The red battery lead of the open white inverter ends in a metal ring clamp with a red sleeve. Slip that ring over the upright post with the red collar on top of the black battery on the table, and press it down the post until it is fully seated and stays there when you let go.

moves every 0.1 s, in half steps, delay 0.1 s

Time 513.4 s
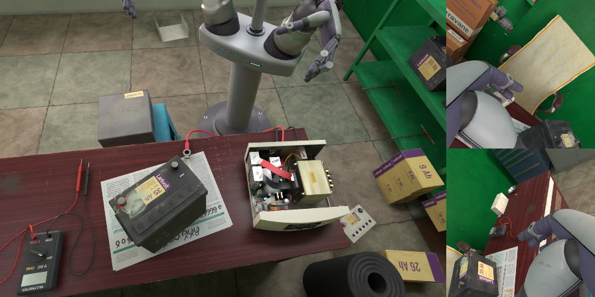C560 R459589418537538415408530473105t516488636i528615637m506616638r482616634 L551587371417528452445475580106t517512636i528385637m506384638r482384634

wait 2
Lr501510502
Lr504541499
Lr506569479
Lr505568459
Lr503540464
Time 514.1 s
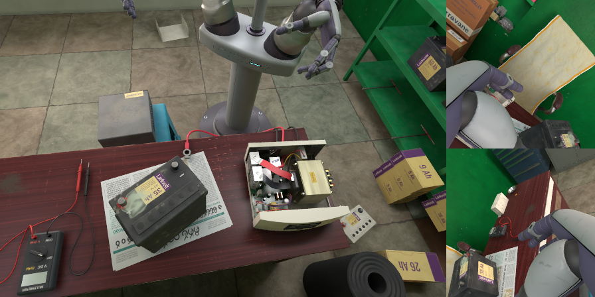C560 R459589418537538415408530473105t516488636i528615637m505616638r482616634 L551587371417528452445475580106t517512636i528385637m505384638r486426632

Lr501515479
Lr500505490
Lr500503491
L489510501501498496500t500494501i499506501m500506500
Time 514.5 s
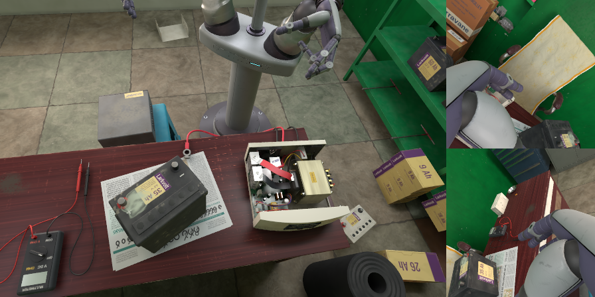C560 R459589418537538415408530473105t516488636i528615637m506616638r482616634 L551587371417528452445475580106t517512636i528385637m505384638r489467595

L474524502500494492500t500489501i499511501m500512500
L455538503500488487500t500488501i499512500m500512500
L442548505499484483500t500488500i499510500m500512500
L431556506498482479500t500489500i499510500m500512500
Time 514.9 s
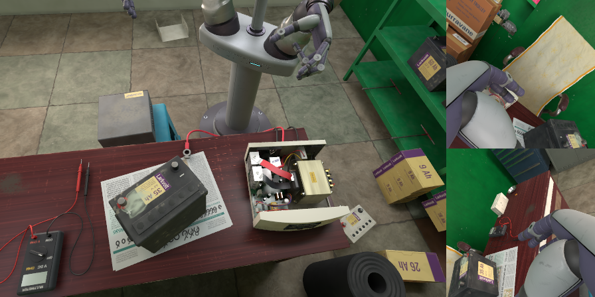C560 R459589418537538415408530473105t516488636i528615637m506616638r482616634 L546592371421534448440478577090t517502637i527396638m506395638r489469588

L425564506499482477500t500489500i499511500m500512500
L421568505499480475500t500488500i499510500m500512500
L421570505499478475500t500489500i499510500m500512500
L421570505499480475500t500490500i499511500m500512500
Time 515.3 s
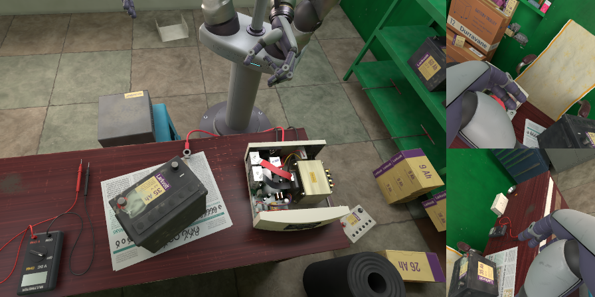C560 R459589418537538415408530473105t516488636i528615637m505616638r482616634 L532606372436546438427490568063t517488637i526409638m505410638r489469588

L423570505499480475500t500491500i499512500m500512500
L423568505499480477500t500491500i499506500m500505500
L421570505499480477500t500497500i499506500m500504500
L421570505499480475500t500496500
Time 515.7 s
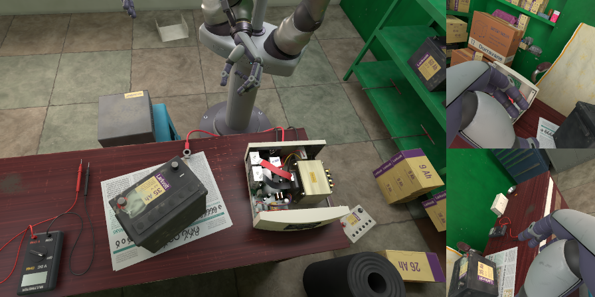C560 R459589418537538415408530473105t516488636i528615637m506616638r482616634 L515621373457556429417506555037t517476637i525421638m506423638r489469588

L424570503501480475500t500496499i500504499m500503499
L424570503499480475500t501486497i499508498m500507498r500501496
L422570503499482477500t500499500i500500499m500499500r500501500
L422570501499482475500i500498501m500498501r500500501
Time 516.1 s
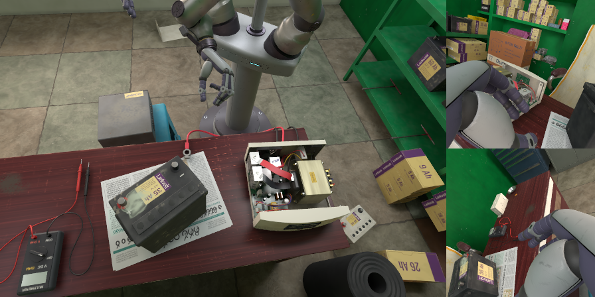C560 R459589418537538415408530473105t516488636i528615637m505616638r482616634 L500636374480562424412523541026t517469636i524427637m506427637r489469587

L430572497499480475500i500496501
L440576492498484479500
L455580482498490487500
L472574475
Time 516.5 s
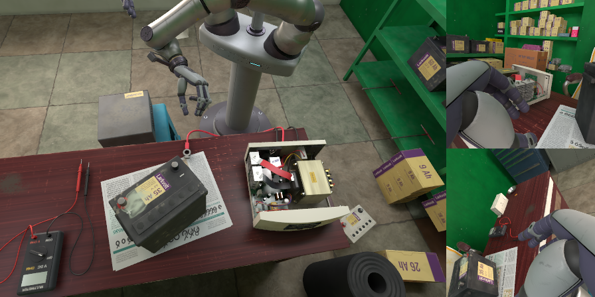C560 R459589418537538415408530473105t516488636i528615637m505616638r482616634 L485652374503564423413539529030t517472637i525425638m505425638r489469588

L489566469
L498550472
L500540479
L500524485
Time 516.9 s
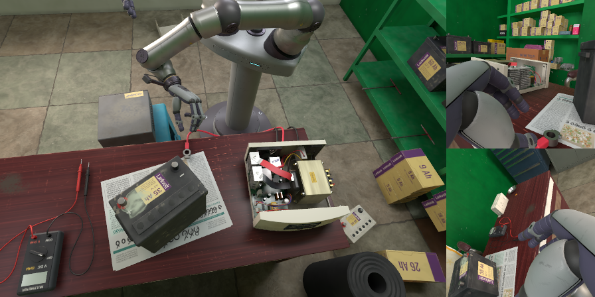C560 R459589418537538415408530473105t516488636i528615637m506616638r482616634 L482667368506563423413541527030t517472637i525425638m506425638r489469588

L500508494500500500500
hold
hold
L500500500
L501502498
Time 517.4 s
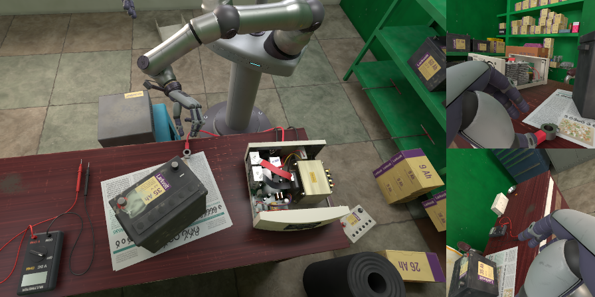C560 R459589418537538415409530473105t516488636i528615637m506616638r482616634 L482670366506563423413541527030t517472637i525425638m506425638r489469588

L500502494
L499504489
L499504489
L501504490
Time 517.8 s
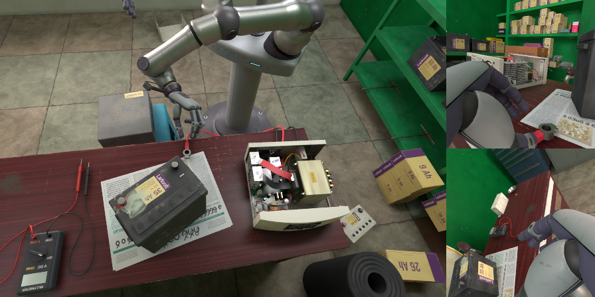C560 R459589418537538415408530473105t516488636i528615637m506616638r482616634 L482670365506563423413541527030t517472637i525425638m506425638r489469588

L501504490
L501504490
L500504492
L500504492
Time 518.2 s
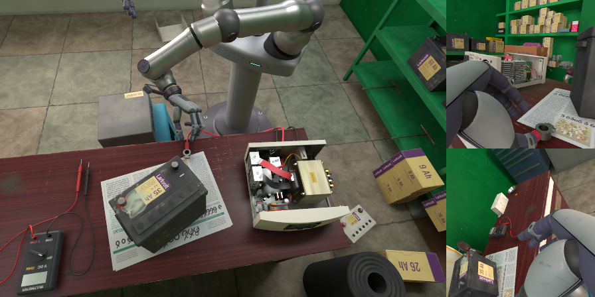C560 R459589418537538415408530473105t516488636i528615637m506616638r482616634 L482671363506563423413541527030t517472637i525425638m505425638r489469588

L499504489
L499504489
L500506492
L500506494
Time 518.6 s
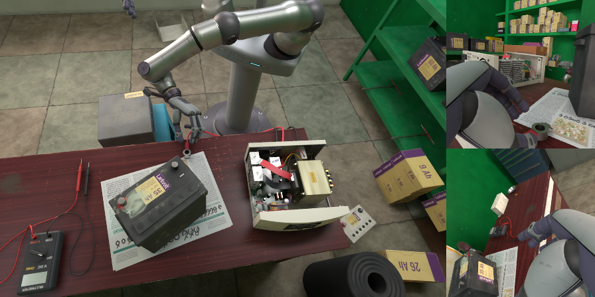C560 R459589418537538415408530473105t516488636i528615637m506616638r482616634 L482672361506563423413541527030t517472637i525425638m505425638r489469588

L500508494
L502510494
L502510494
L499508497
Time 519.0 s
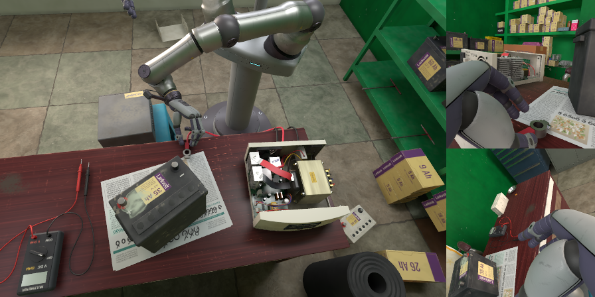C560 R459589418537538415408530473105t516488636i528615637m506616638r482616634 L482674359506563423413541527030t517472637i525425638m505425638r489469588

L498506499
L500506500
L500506500
L500508500
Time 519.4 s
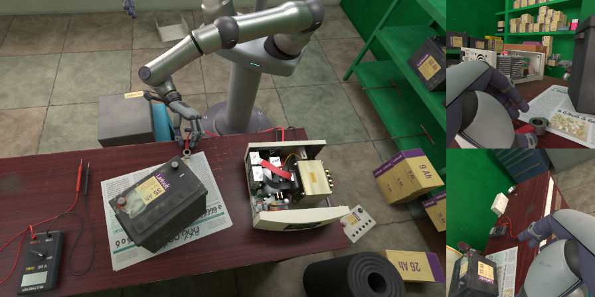C560 R459589418537538415408530473105t516488636i528615637m505616638r482616634 L482675359506563423413541527030t517472637i525425638m506425638r489469588

L500500500
Lt498502500
hold
hold
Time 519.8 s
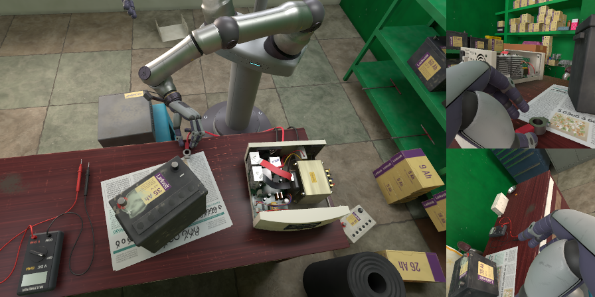C560 R459589418537538415409530473105t516488636i528615637m506616638r482616634 L482675359506563423413541527030t517472637i525425638m506425638r489469588

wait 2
L500504500t499499500i500503500m500503500
L500506500t499496500i500505500m500506500
L500508500i500505500
L502510501t499497501i499505500m500506500
L502510501t498498501i499505500m500506500
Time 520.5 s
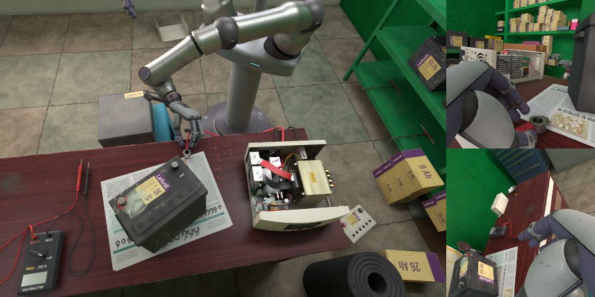C560 R459589418537538415408530473105t516488636i528615637m506616638r482616634 L482676359506563423413541527021t518467636i524429638m505430638r489469588

Lt498498501i499505500m500506500
L501508498t497497500i499506500m500506500
Lt496497500i499506500m500506500
Lt496502500i499506500m500501500
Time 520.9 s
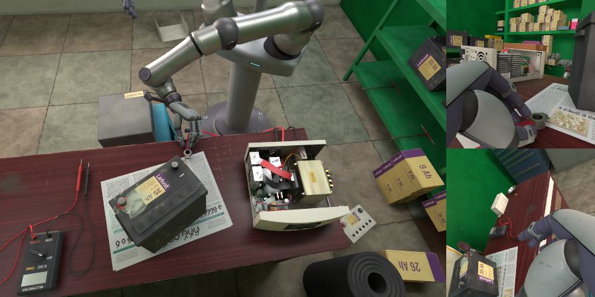C560 R459589418537538415408530473105t516488636i528615637m505616638r482616634 L482677359505563422413541527009t520462637i524436638m505437638r489469588

L503506499i499506500m500500499
Lt497495499i500503499m500505498r500500499
Lt498484495i499507496m500511495r500501496
Lt500474490i499511494m500515493r500502495
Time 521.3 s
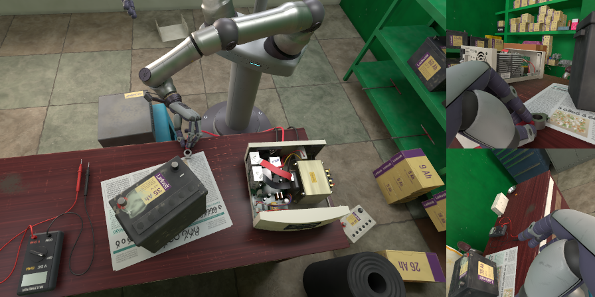C560 R459589418537538415409530473105t516488636i528615637m506616638r482616634 L482677359505563422413541527006t520462637i523441639m506438638r489469588

Lt500473488i499514493m500515492r500501495
Li499514494m500516492r500501495
Lr500501495
Lt499476490r500501495
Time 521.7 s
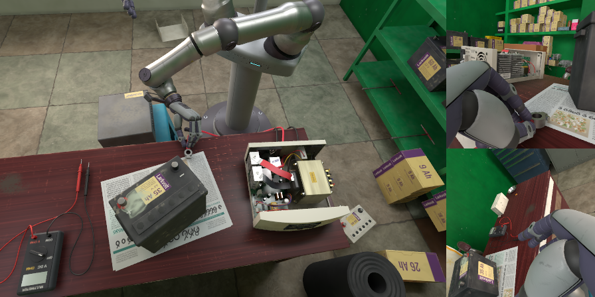C560 R459589418537538415408530473105t516488636i528615637m506616638r482616634 L482677359506563422413541527001t521458636i523441637m506439638r489471582

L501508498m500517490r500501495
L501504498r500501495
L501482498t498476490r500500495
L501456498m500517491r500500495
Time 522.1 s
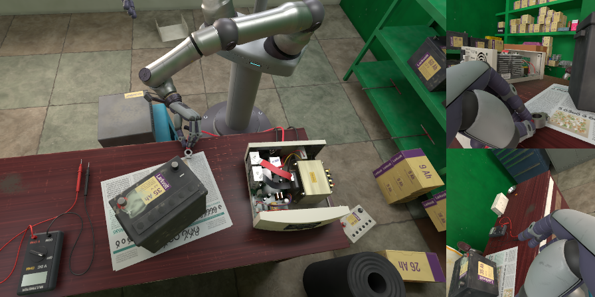C560 R459589418537538415408530473105t516488636i528615637m506616638r482616634 L482677359506562422413542527001t521458636i523441637m506439639r489472575

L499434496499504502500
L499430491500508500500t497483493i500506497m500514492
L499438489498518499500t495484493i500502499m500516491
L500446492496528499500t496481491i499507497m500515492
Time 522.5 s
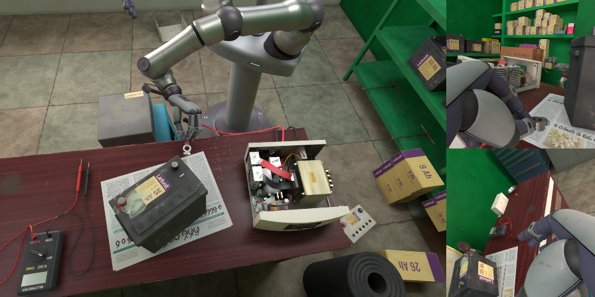C560 R459589418537538415409530473105t516488636i528615637m505616638r482616634 L482665358503563422414541530000t524455635i523446635m505439639r489472571

L502446492494534498500t497478490i499510496m500512494
L500446492494534498500
L501440490496534499500
L500436487497534497500
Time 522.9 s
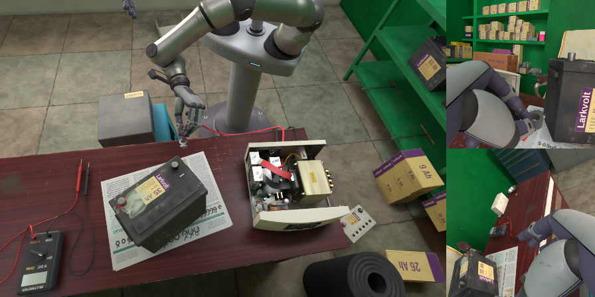C560 R459589418537538415409530473105t516488636i528615637m505616638r482616634 L481653356485560421423544547000t523456635i523444636m506444636r489472571

L502434486495534496500
L502436486494534498500
L501434484494534498500
L501436484494534498500
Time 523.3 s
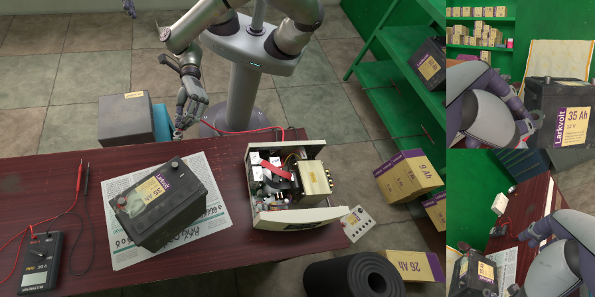C560 R459589418537538415409530473105t516488636i528615637m505616638r482616634 L481639353466557426439547564000t524456636i523445636m505445636r489472571

L502440482495534496500
L499444477495534496500
L497452470496534499500
L495460463496532499500
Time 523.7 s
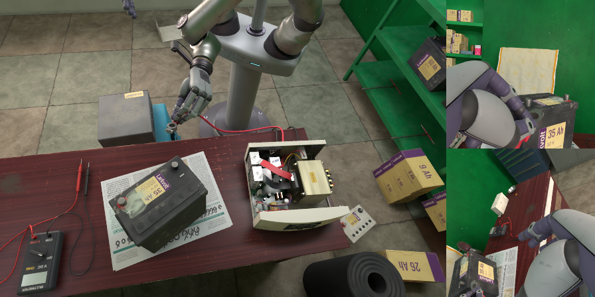C560 R459589418537538415409530473105t516488636i528615637m505616638r482616634 L480626349449556434458551575000t524456636i523445636m506445636r489472571

L492466445496522499500
L485468426498512499500
L481484412
L479500407
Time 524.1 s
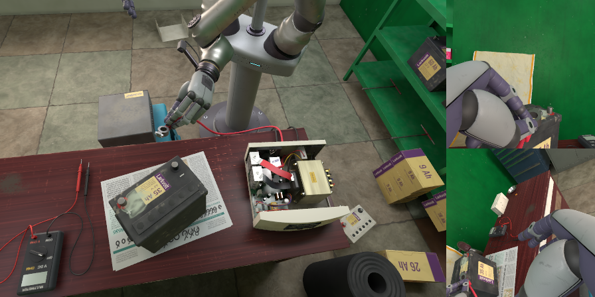C560 R459589418537538415409530473105t516488636i528615637m506616638r482616634 L477618338439555443472552581000t525456635i523445636m505446636r489472571

L479508406
L480510410
L483510421
L485510435
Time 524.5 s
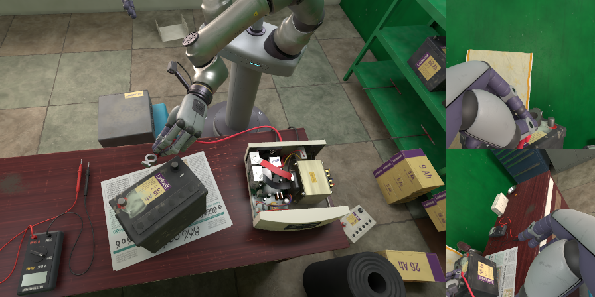C560 R459589418537538415408530473105t516488636i528615637m506616638r482616634 L472619318439555444473552581000t525456635i523445636m506446636r489472571

L487506448
L490504464
L496502480497500501500
hold
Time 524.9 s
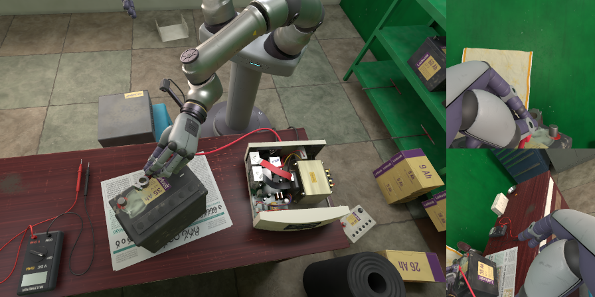C560 R459589418537538415408530473105t516488636i528615637m505616638r482616634 L469620306439555444472552581000t525456636i523445636m506447635r489472571

hold
L498498499
hold
hold
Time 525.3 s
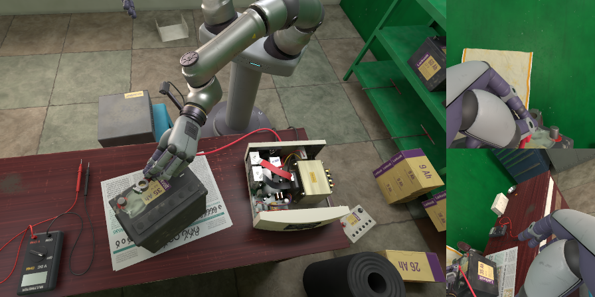C560 R459589418537538415408530473105t516488636i528615637m505616638r482616634 L469621305438554443472553580000t526456636i523445636m505447635r489472571

hold
hold
L498502493
L496506486
L494510479
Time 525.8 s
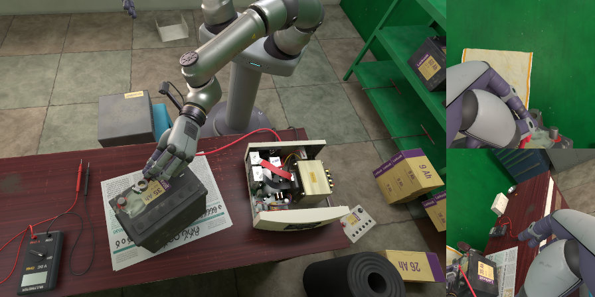C560 R459589418537538415408530473105t516488636i528615637m506616638r482616634 L469621305438554443472553580000t526456636i523445636m506447635r489472571

L493510477
L491512474
L493516477
L497520484
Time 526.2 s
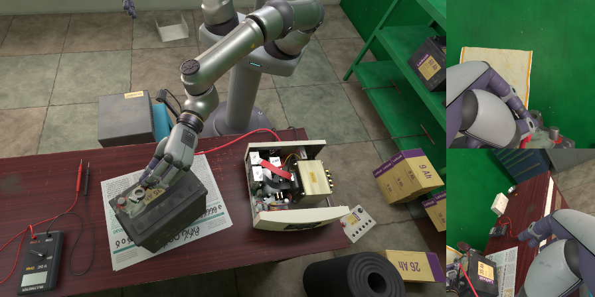C560 R459589418537538415408530473105t516488636i528615637m506616638r482616634 L467623300438554443472552580000t526456636i523445636m506447635r489472571

L499520489
L498518493
L499516497
L501512498
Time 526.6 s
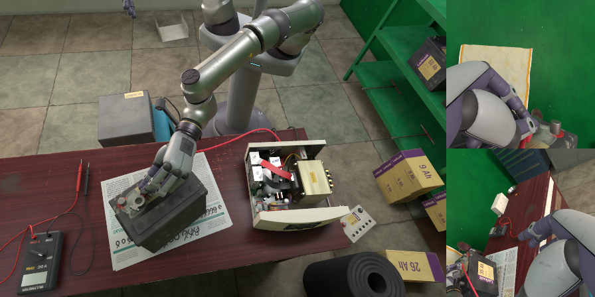C560 R459589418537538415408530473105t516488636i528615637m506616638r482616634 L467627298438554443472552581000t527456636i523445636m505448635r489472571

L501508498
hold
hold
Lt495481492i499507497m500504497r500500501
L498502499501500498500t493494497i500497499m500494500r500500508
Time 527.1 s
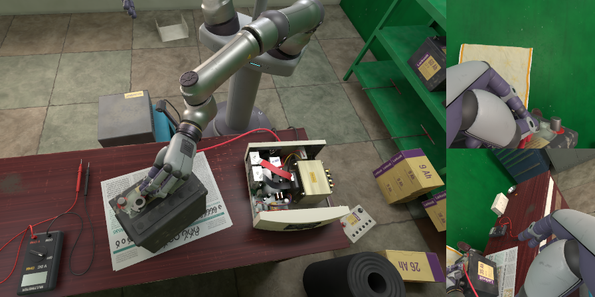C560 R459589418537538415408530473105t516488636i528615637m506616638r482616634 L467628298438554443472553580000t527456635i523445636m506448635r489472571

L498498499501498498500t490510501i501486501m500482503r500500513
L498492499500494500500t490516502i501485501m500481503r500499513
L497492501502486501500t491518502i501487501m500482503r500497510
L494494505504480499500t492517502
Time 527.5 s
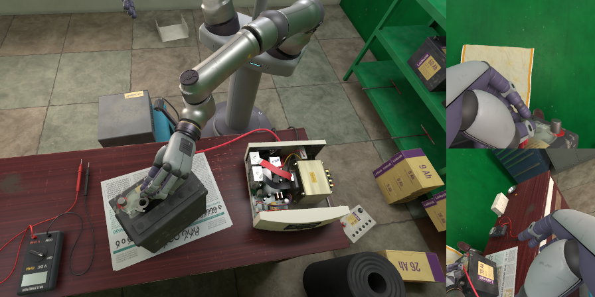C560 R459589418537538415408530473105t516488636i528615637m505616638r482616634 L467627298440554442470552580009t521459635i524433637m506436636r489472582

L493498508506478500500t493514501m500497501
L493502508506478500500t494513501
L493504508504482499500
L494506506503486499500
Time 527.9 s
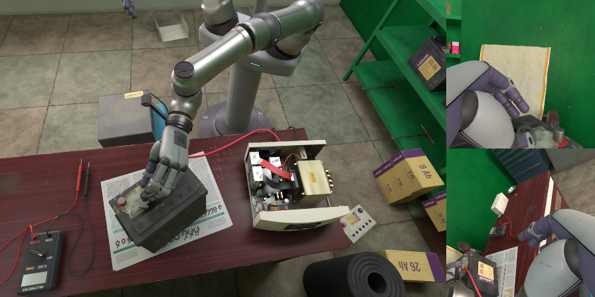C560 R459589418537538415408530473105t516488636i528615637m506616638r482616634 L466625299449556435457549576029t516471636i524427637m505425638r489469588

Lt501498501
Lt503493500
L500500500t503493500
hold
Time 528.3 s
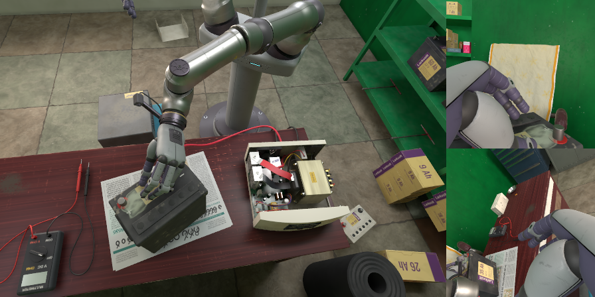C560 R459589418537538415408530473105t516488636i528615637m506616638r482616634 L466626299454558433453549574033t514475637i524427637m505426638r489469588

Lt501498500
L500498500
L503488505
L507476513
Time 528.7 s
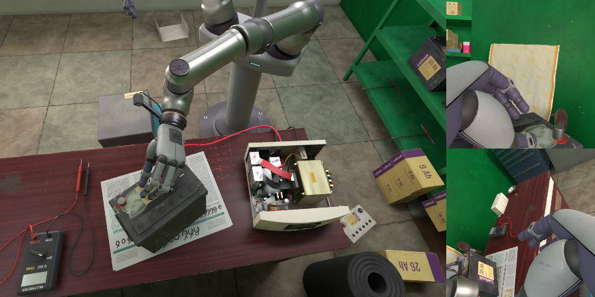C560 R459589418537538415409530473105t516488636i528615637m506616638r482616634 L466625300454558433453549574029t516471637i524427637m506426638r489469588

L510472522500494500500
L515476532502486501500
L520488542502476501500
L524496549500470500500
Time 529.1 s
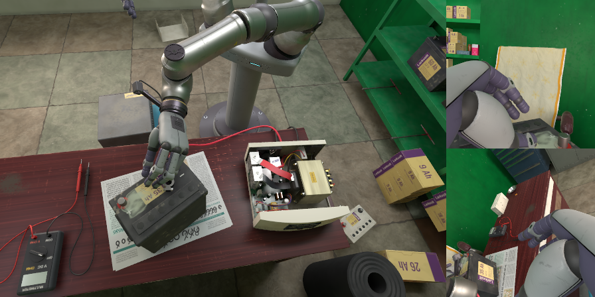C560 R459589418537538415409530473105t516488636i528615637m505616638r482616634 L469620305458558430448548570029t516471637i524426637m506426638r489469588

L526502552500466500500
L526504552502466501500
L521506546503468499500
L520504538503474499500
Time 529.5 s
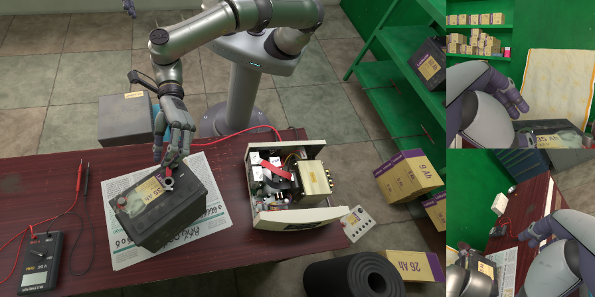C560 R459589418537538415409530473105t516488636i528615637m506616638r482616634 L475620316476558422432547556029t516471637i524426637m506426638r489469588

L514504528502480501500
L512502521500484500500
L505502512
hold
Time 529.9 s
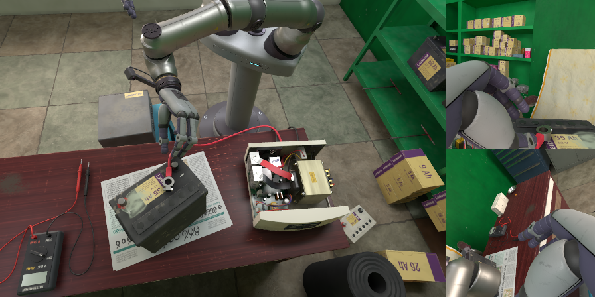C560 R459589418537538415408530473105t516488636i528615637m505616638r482616634 L479621322487558420425547547029t516471637i524426637m506426638r489469588

hold
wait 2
L501502498t501498499i500499500m500501499
L500504494t501492498i500502500m500504499r500500499
L499504489503502499500t500499500i500501501m500502500r500500501
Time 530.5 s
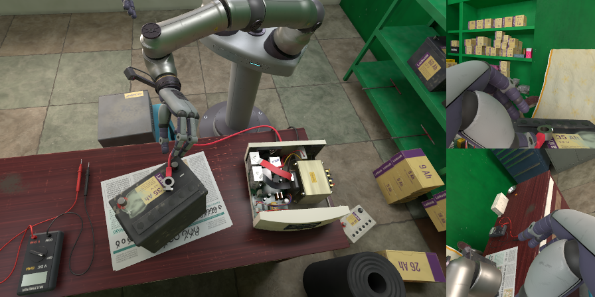C560 R459589418537538415408530473105t516488636i528615637m506616638r482616634 L479621321487558420425547547027t516470637i525426637m505427638r489469588

L497504489t500496500i500501500m500502500r500500499
L499504491t501488497i500505498m500506498r500501496
L499504491500502500500t500502500i500501500m500499500r500500501
L499502489i500499501m500498501r500500502
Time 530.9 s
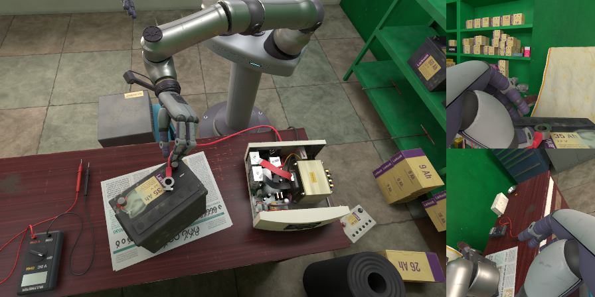C560 R459589418537538415408530473105t516488636i528615637m506616638r482616634 L478622319487560421426547548014t517461635i524430637m505432636r489470585

L497504491503502499500
L497504491
L499504489500502500500
L499506489500504500500
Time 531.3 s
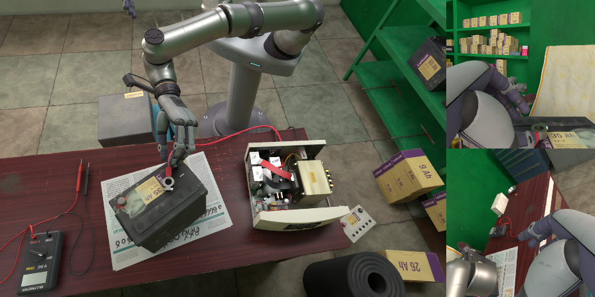C560 R459589418537538415408530473105t516488636i528615637m505616638r482616634 L478623317486560422427547550025t516469636i524428638m506428638r489470588

L499504491
L499504491502502501500
L499506491503502499500
L499504491
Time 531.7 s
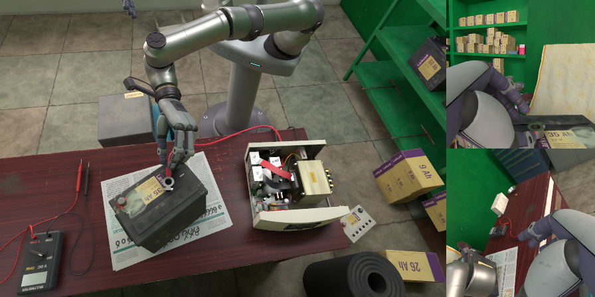C560 R459589418537538415408530473105t516488636i528615637m506616638r482616634 L477624315484561423428547552025t516469636i524428638m505428638r489470588

L499504491500502500500
L499506491
L498508493
L497510495
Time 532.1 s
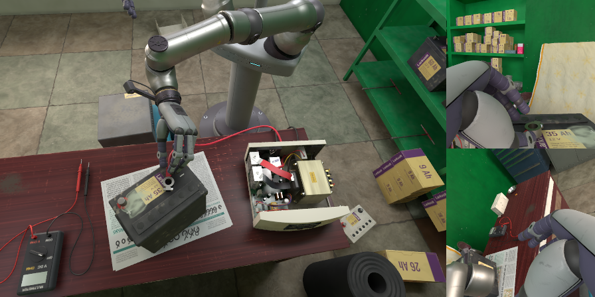C560 R459589418537538415408530473105t516488636i528615637m505616638r482616634 L477625313483561423429547553025t516469636i524428638m505428638r489470588

L500508494
L499508496
L501508498
L500508500
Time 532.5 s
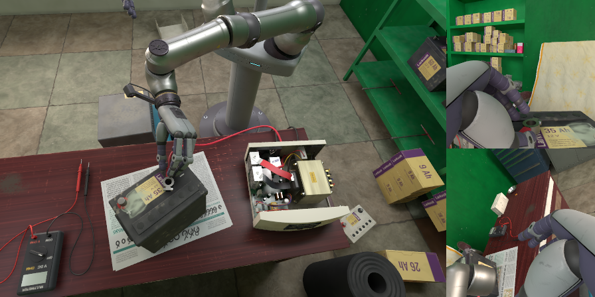C560 R459589418537538415408530473105t516488636i528615637m506616638r482616634 L477627312483561423429547552025t517469636i524428638m505428638r489470588

L500506500
L500506500
L500506500t499500501
L500506500
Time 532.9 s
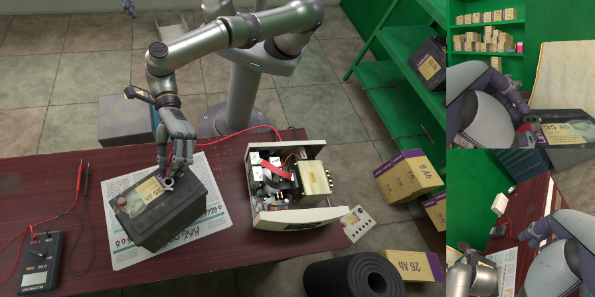C560 R459589418537538415408530473105t516488636i528615637m505616638r482616634 L477628312483561423429547552024t517469636i524428638m505428638r489470588

L500500500
hold
Lt498502500
Lt498502500
Lt497502500
L500500500
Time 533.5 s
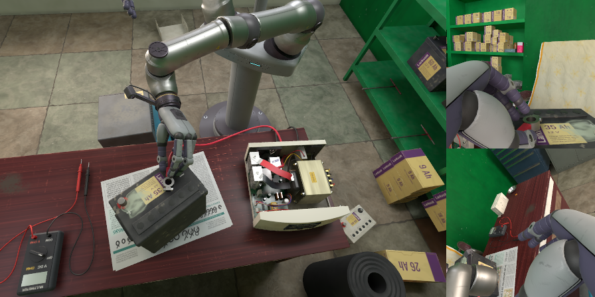C560 R459589418537538415409530473105t516488636i528615637m505616638r482616634 L477628312483561423429547552024t517468637i524428638m506428638r489470588

L500502500t498500500i499506500m500505500
L500506500t499500500
L500510500i499506500m500505500
L501512498i499506500m500505500
L503514499i499506500m500505500
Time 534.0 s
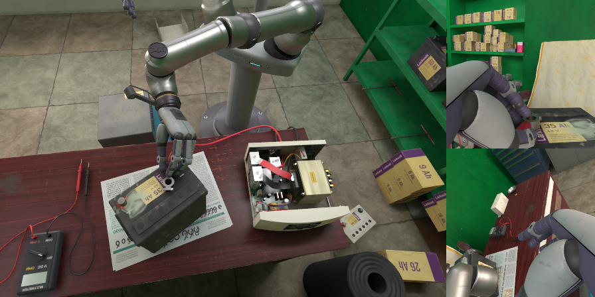C560 R459589418537538415408530473105t516488636i528615637m506616638r482616634 L477629312483561423429547552016t519466637i524434638m506434638r489470588

L503514499i499507500m500505500
Li499507500m500501500
L501512496t496495499i500504498m500504498r500500498
L501512496t497486496i500506496m500508496r500501495
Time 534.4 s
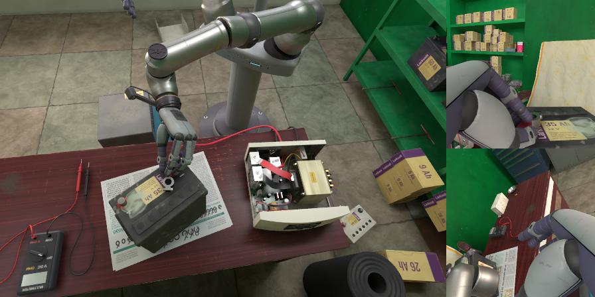C560 R459589418537538415408530473105t516488636i528615637m505616638r482616634 L477629313483561423429547552008t521464636i523442639m506437638r489470588

Lt498480493i499508495m500511494
Li499509495r500501495
Lt498482494i499511496m500511495r500501495
Lr500501495
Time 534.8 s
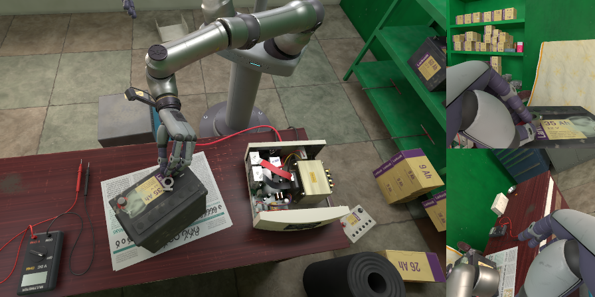C560 R459589418537538415408530473105t516488636i528615637m506616638r482616634 L477630312483561422429547552004t521461635i523442637m506439637r489471582

Lt497482493m500511495r500501495
Lt497481493i499512496m500512495r500501495
Li499512495r500501495
Lr500500495
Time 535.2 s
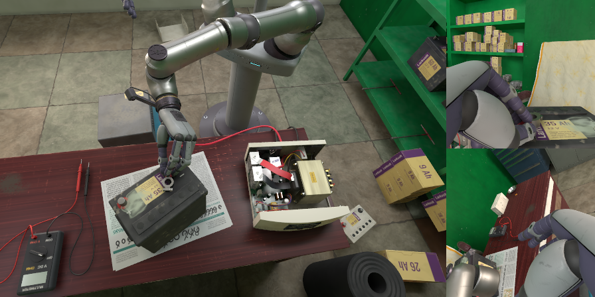C560 R459589418537538415408530473105t516488636i528615637m505616638r482616634 L477630312484561422429547552003t521461636i523443638m505440638r489472576

hold
Li499510495m500511494r500500497
L501504498502502501500
L499490496502508501500
L497476491502514501500
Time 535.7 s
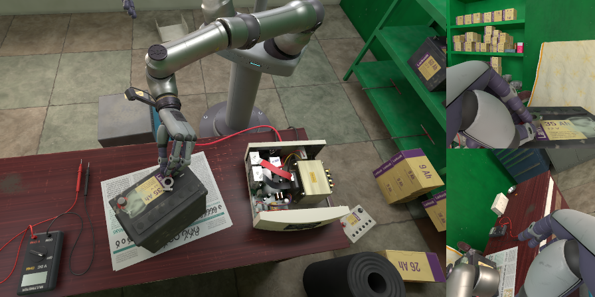C560 R459589418537538415409530473105t516488636i528615637m505616638r482616634 L477629312483561422429547552003t521461636i523444637m505440638r489472571

L493468489500520500500t497483494i500506498
L487470488499528502500t497486495i500503499m500511494
L486478485499534502500t497487495
L484490485497536501500t497484495m500512494
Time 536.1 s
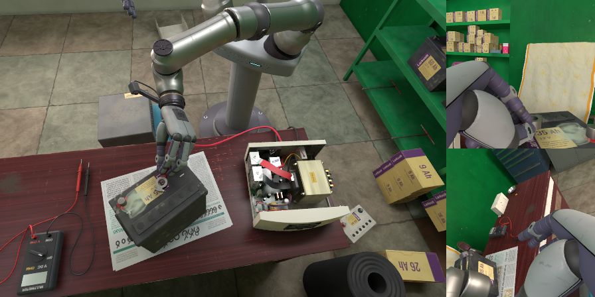C560 R459589418537538415409530473105t516488636i528615637m506616638r482616634 L475624310472561426437547562001t520460636i523446636m506439638r489472571

L479496485497536501500t498482493i500505498m500513493
L478496485499538502500t498481492m500514492
L478494483497538501500
L482498484497534501500t498482493
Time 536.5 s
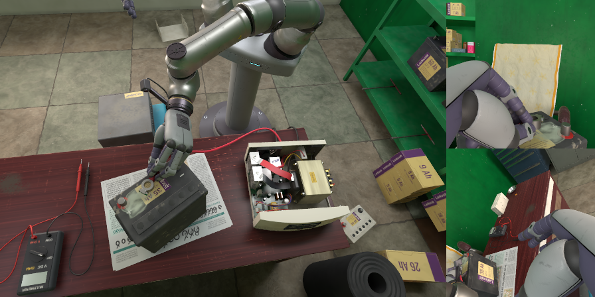C560 R459589418537538415409530473105t516488636i528615637m506616638r482616634 L469623307452559435456547576001t520460636i523446636m505439638r489472571

L483498486499530502500
L487496488499526502500
L488496490498520499500
L492498491498514499500
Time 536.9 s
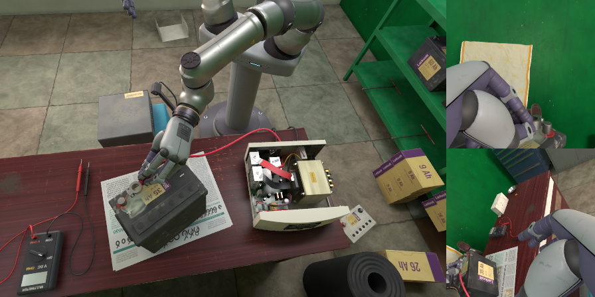C560 R459589418537538415409530473105t516488636i528615637m505616638r482616634 L465622305438558447474548584001t520460636i523446636m506439638r489472571

hold
hold
hold
L488500492496500499500t497481493i500504499m500514492
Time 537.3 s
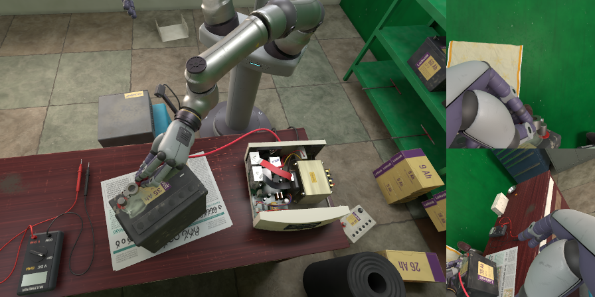C560 R459589418537538415408530473105t516488636i528615637m506616638r482616634 L464622304435558451479549585001t520460636i523446636m505439638r489472571

L476500482490500497500
L474504477488500498500
L477504478488500498500
L482506484
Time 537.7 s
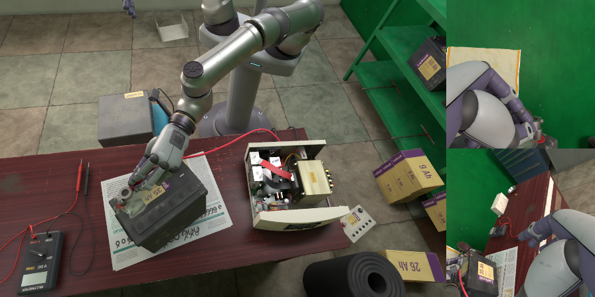C560 R459589418537538415408530473105t516488636i528615637m505616638r482616634 L460622301436556447479553582000t520460636i523447636m505439638r489472571

L488508492
L495506496
hold
hold
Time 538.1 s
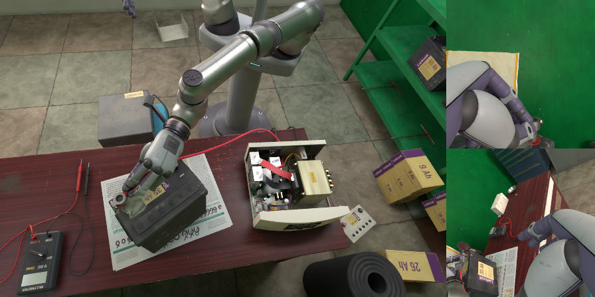C560 R459589418537538415408530473105t516488636i528615637m505616638r482616634 L458623298436555446480556580000t521460636i523447636m506439638r489472571

Li500502499m500515492
hold
L500502500497500503500
L498504499496500507500
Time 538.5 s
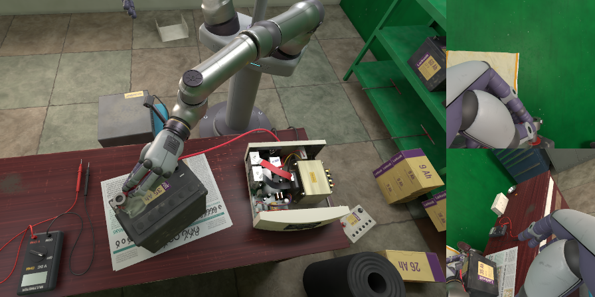C560 R459589418537538415408530473105t516488636i528615637m506616638r482616634 L458623298436554446479556580000t521460636i523446636m506439638r489472571

L498506499
L498506499
L500506500t498480492i499509496m500514493
L499510502
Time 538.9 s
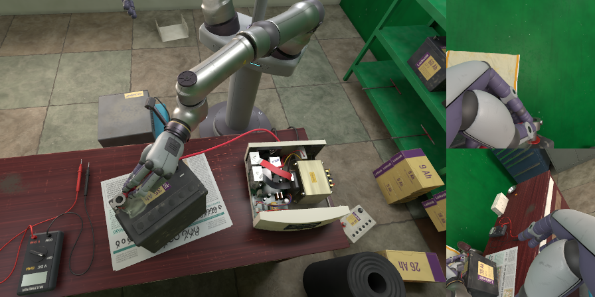C560 R459589418537538415408530473105t516488636i528615637m506616638r482616634 L457624298435552445478557579000t521459636i523446636m505439638r489472570

L500512500
L498512499
L499512497
L498510499
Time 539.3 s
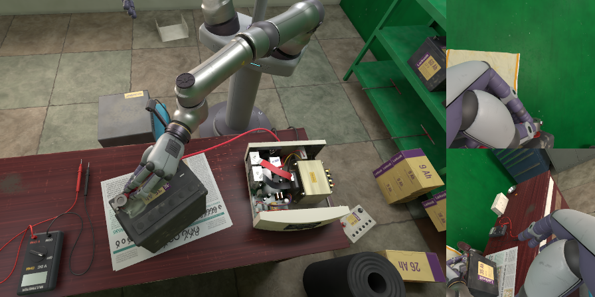C560 R459589418537538415408530473105t516488636i528615637m505616638r482616634 L457627298435552445478557579000t521460636i523448636m505439638r489472570

L500508500499502502500
hold
hold
hold
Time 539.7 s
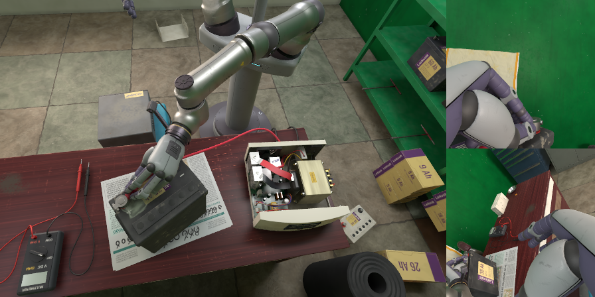C560 R459589418537538415408530473105t516488636i528615637m505616638r482616634 L457628298434551445478557579000t521460636i523448636m506439638r489472570

L498502499
L498508499
L499512497
L499514497
L498518499500500500500
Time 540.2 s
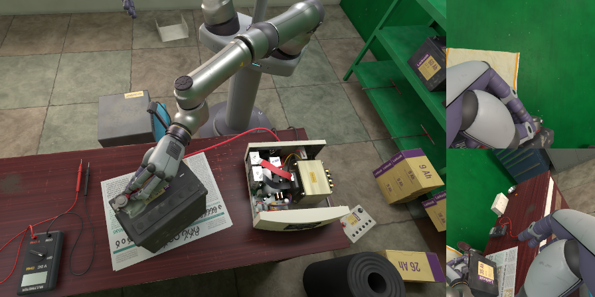C560 R459589418537538415408530473105t516488636i528615637m506616638r482616634 L457628298434551445478557579000t521460636i523448636m506439638r489472570

L498522499
L498526499
L498530499
L498534499
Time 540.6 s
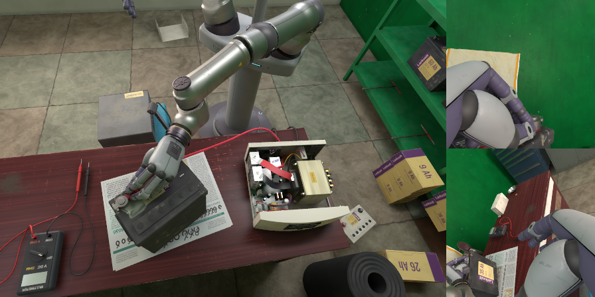C560 R459589419537538415408530473105t516488636i528615637m505616638r482616634 L458629298434550444477557579000t521460636i523447636m505439638r489472571

L498538499
L499544497
L499548497
L501502498503500499500
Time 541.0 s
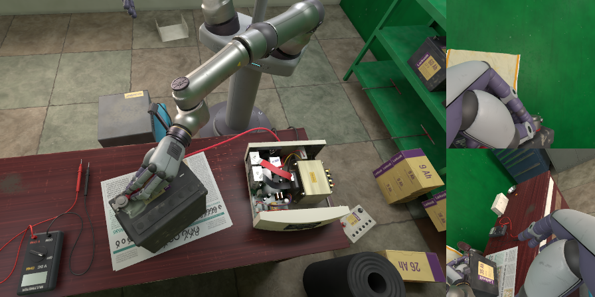C560 R459589419537538415408530473105t516488636i528615637m506616638r482616634 L458629298433549444476558578000t521459636i523447636m506439639r489472571

L499500497
hold
hold
hold
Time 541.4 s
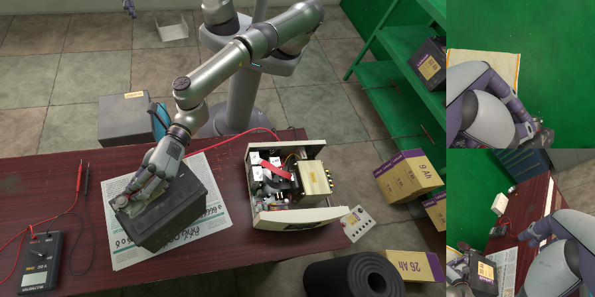C560 R459589418537538415409530473105t516488636i528615637m506616638r482616634 L458629298434550444477557579000t521459636i523447636m505439638r489472570

hold
L498500499501502498500
L498498499
L498496499
L498494499
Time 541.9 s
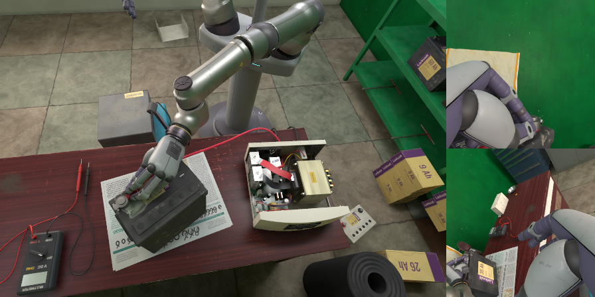C560 R459589418537538415409530473105t516488636i528615637m505616638r482616634 L458629298434551445478557579000t521459636i523447636m505439638r489472570

hold
hold
L498496499500500500500m500514493
Lt497487495i500501499m500507495r500500504
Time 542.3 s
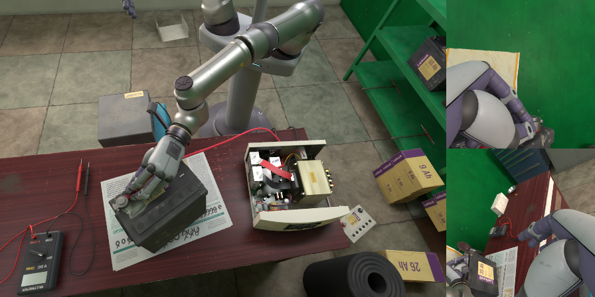C560 R459589418537538415408530473105t516488636i528615637m505616638r482616634 L458628298434551445478557579000t521460636i522448636m505439638r489472570

Lt496501499i501487501m500495498r500499510
L500494500t496511501i502481502m500487499r500498514
L500488500t496513501i502479502m500486500r500497514
L500492500t497504501i501494501m500497501r500496513
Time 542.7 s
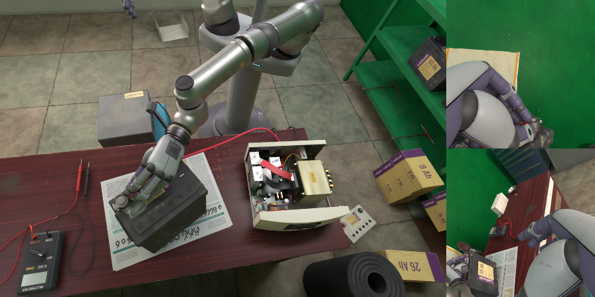C560 R459589418537538415408530473105t516488636i528615637m505616638r482616634 L457628298434552445478557579011t519463636i523437637m505434637r489472577

L499490502t499503500i500496500m500498500r500497511
L503482503t500506500i501493500m500494500r500499505
L510470509r500501500
L516458517t500501500i500499500m500499500r500501497
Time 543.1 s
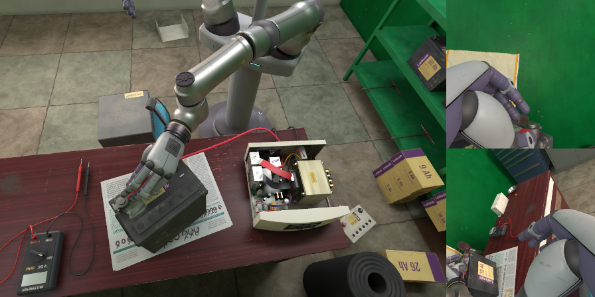C560 R459589418537538415409530473105t516488636i528615637m505616638r482616634 L458625299434551445478557579029t516471637i525426638m505426638r489468591

L525452533t500504500i500497500m500497500
L537450549t500509500i501491500m500491500
L544450562t500515500i501485500m500485500
L549456565t500512500i501488500m500488500
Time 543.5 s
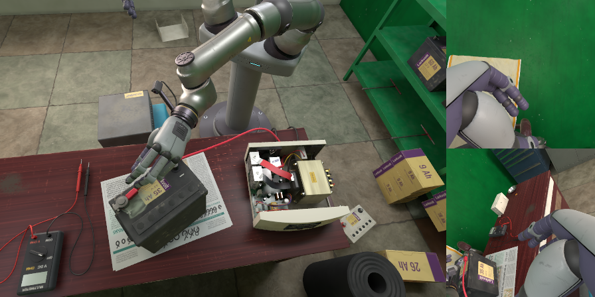C560 R459589418537538415409530473105t516488636i528615637m505616638r482616634 L463615305434551445478557579043t517478637i525419638m506419638r489469589

L542464559
L538470547t500503500
L530474539
L523482528502500501500
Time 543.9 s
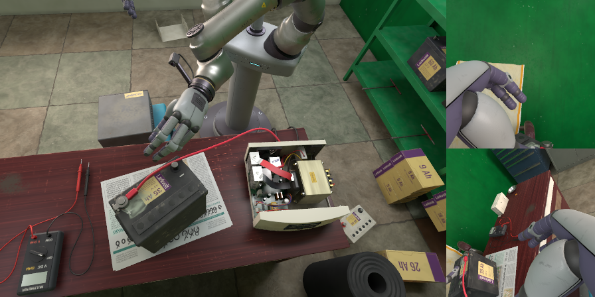C560 R459589418537538415409530473105t516488636i528615637m506616638r482616634 L473607318434551445478557579066t516490637i526407638m505407638r489469588

L512492516
hold
hold
hold
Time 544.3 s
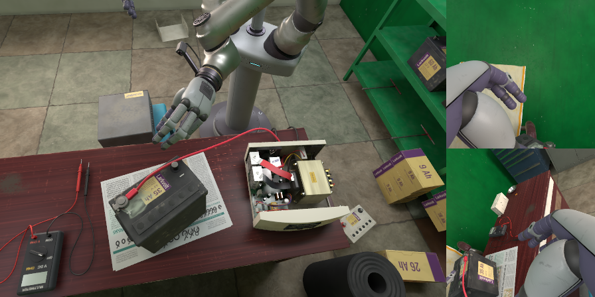C560 R459589418537538415409530473105t516488636i528615637m506616638r482616634 L476604322434551445478557579067t516490637i526407638m506407638r489469588

hold
hold
hold
hold
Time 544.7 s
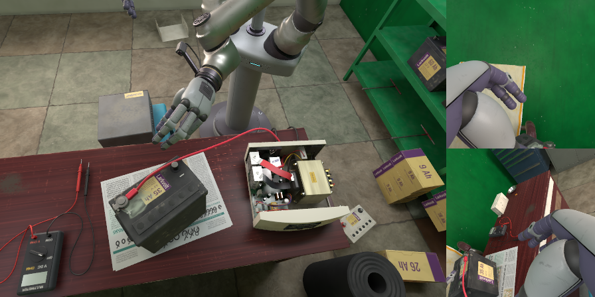C560 R459589418537538415408530473105t516488636i528615637m506616638r482616634 L476604322434551445478557579067t516490637i526407638m505407638r489469588

hold
hold
hold
hold
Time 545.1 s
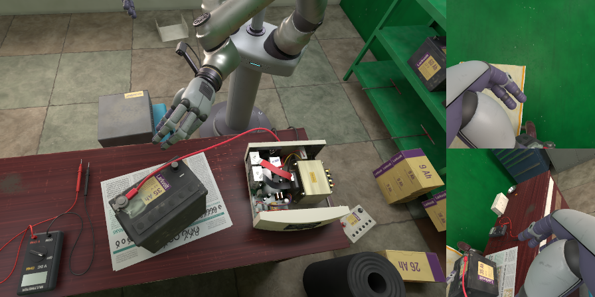C560 R459589418537538415408530473105t516488636i528615637m505616638r482616634 L476604322434551445478557579067t516490637i526407638m505407638r489469588

done
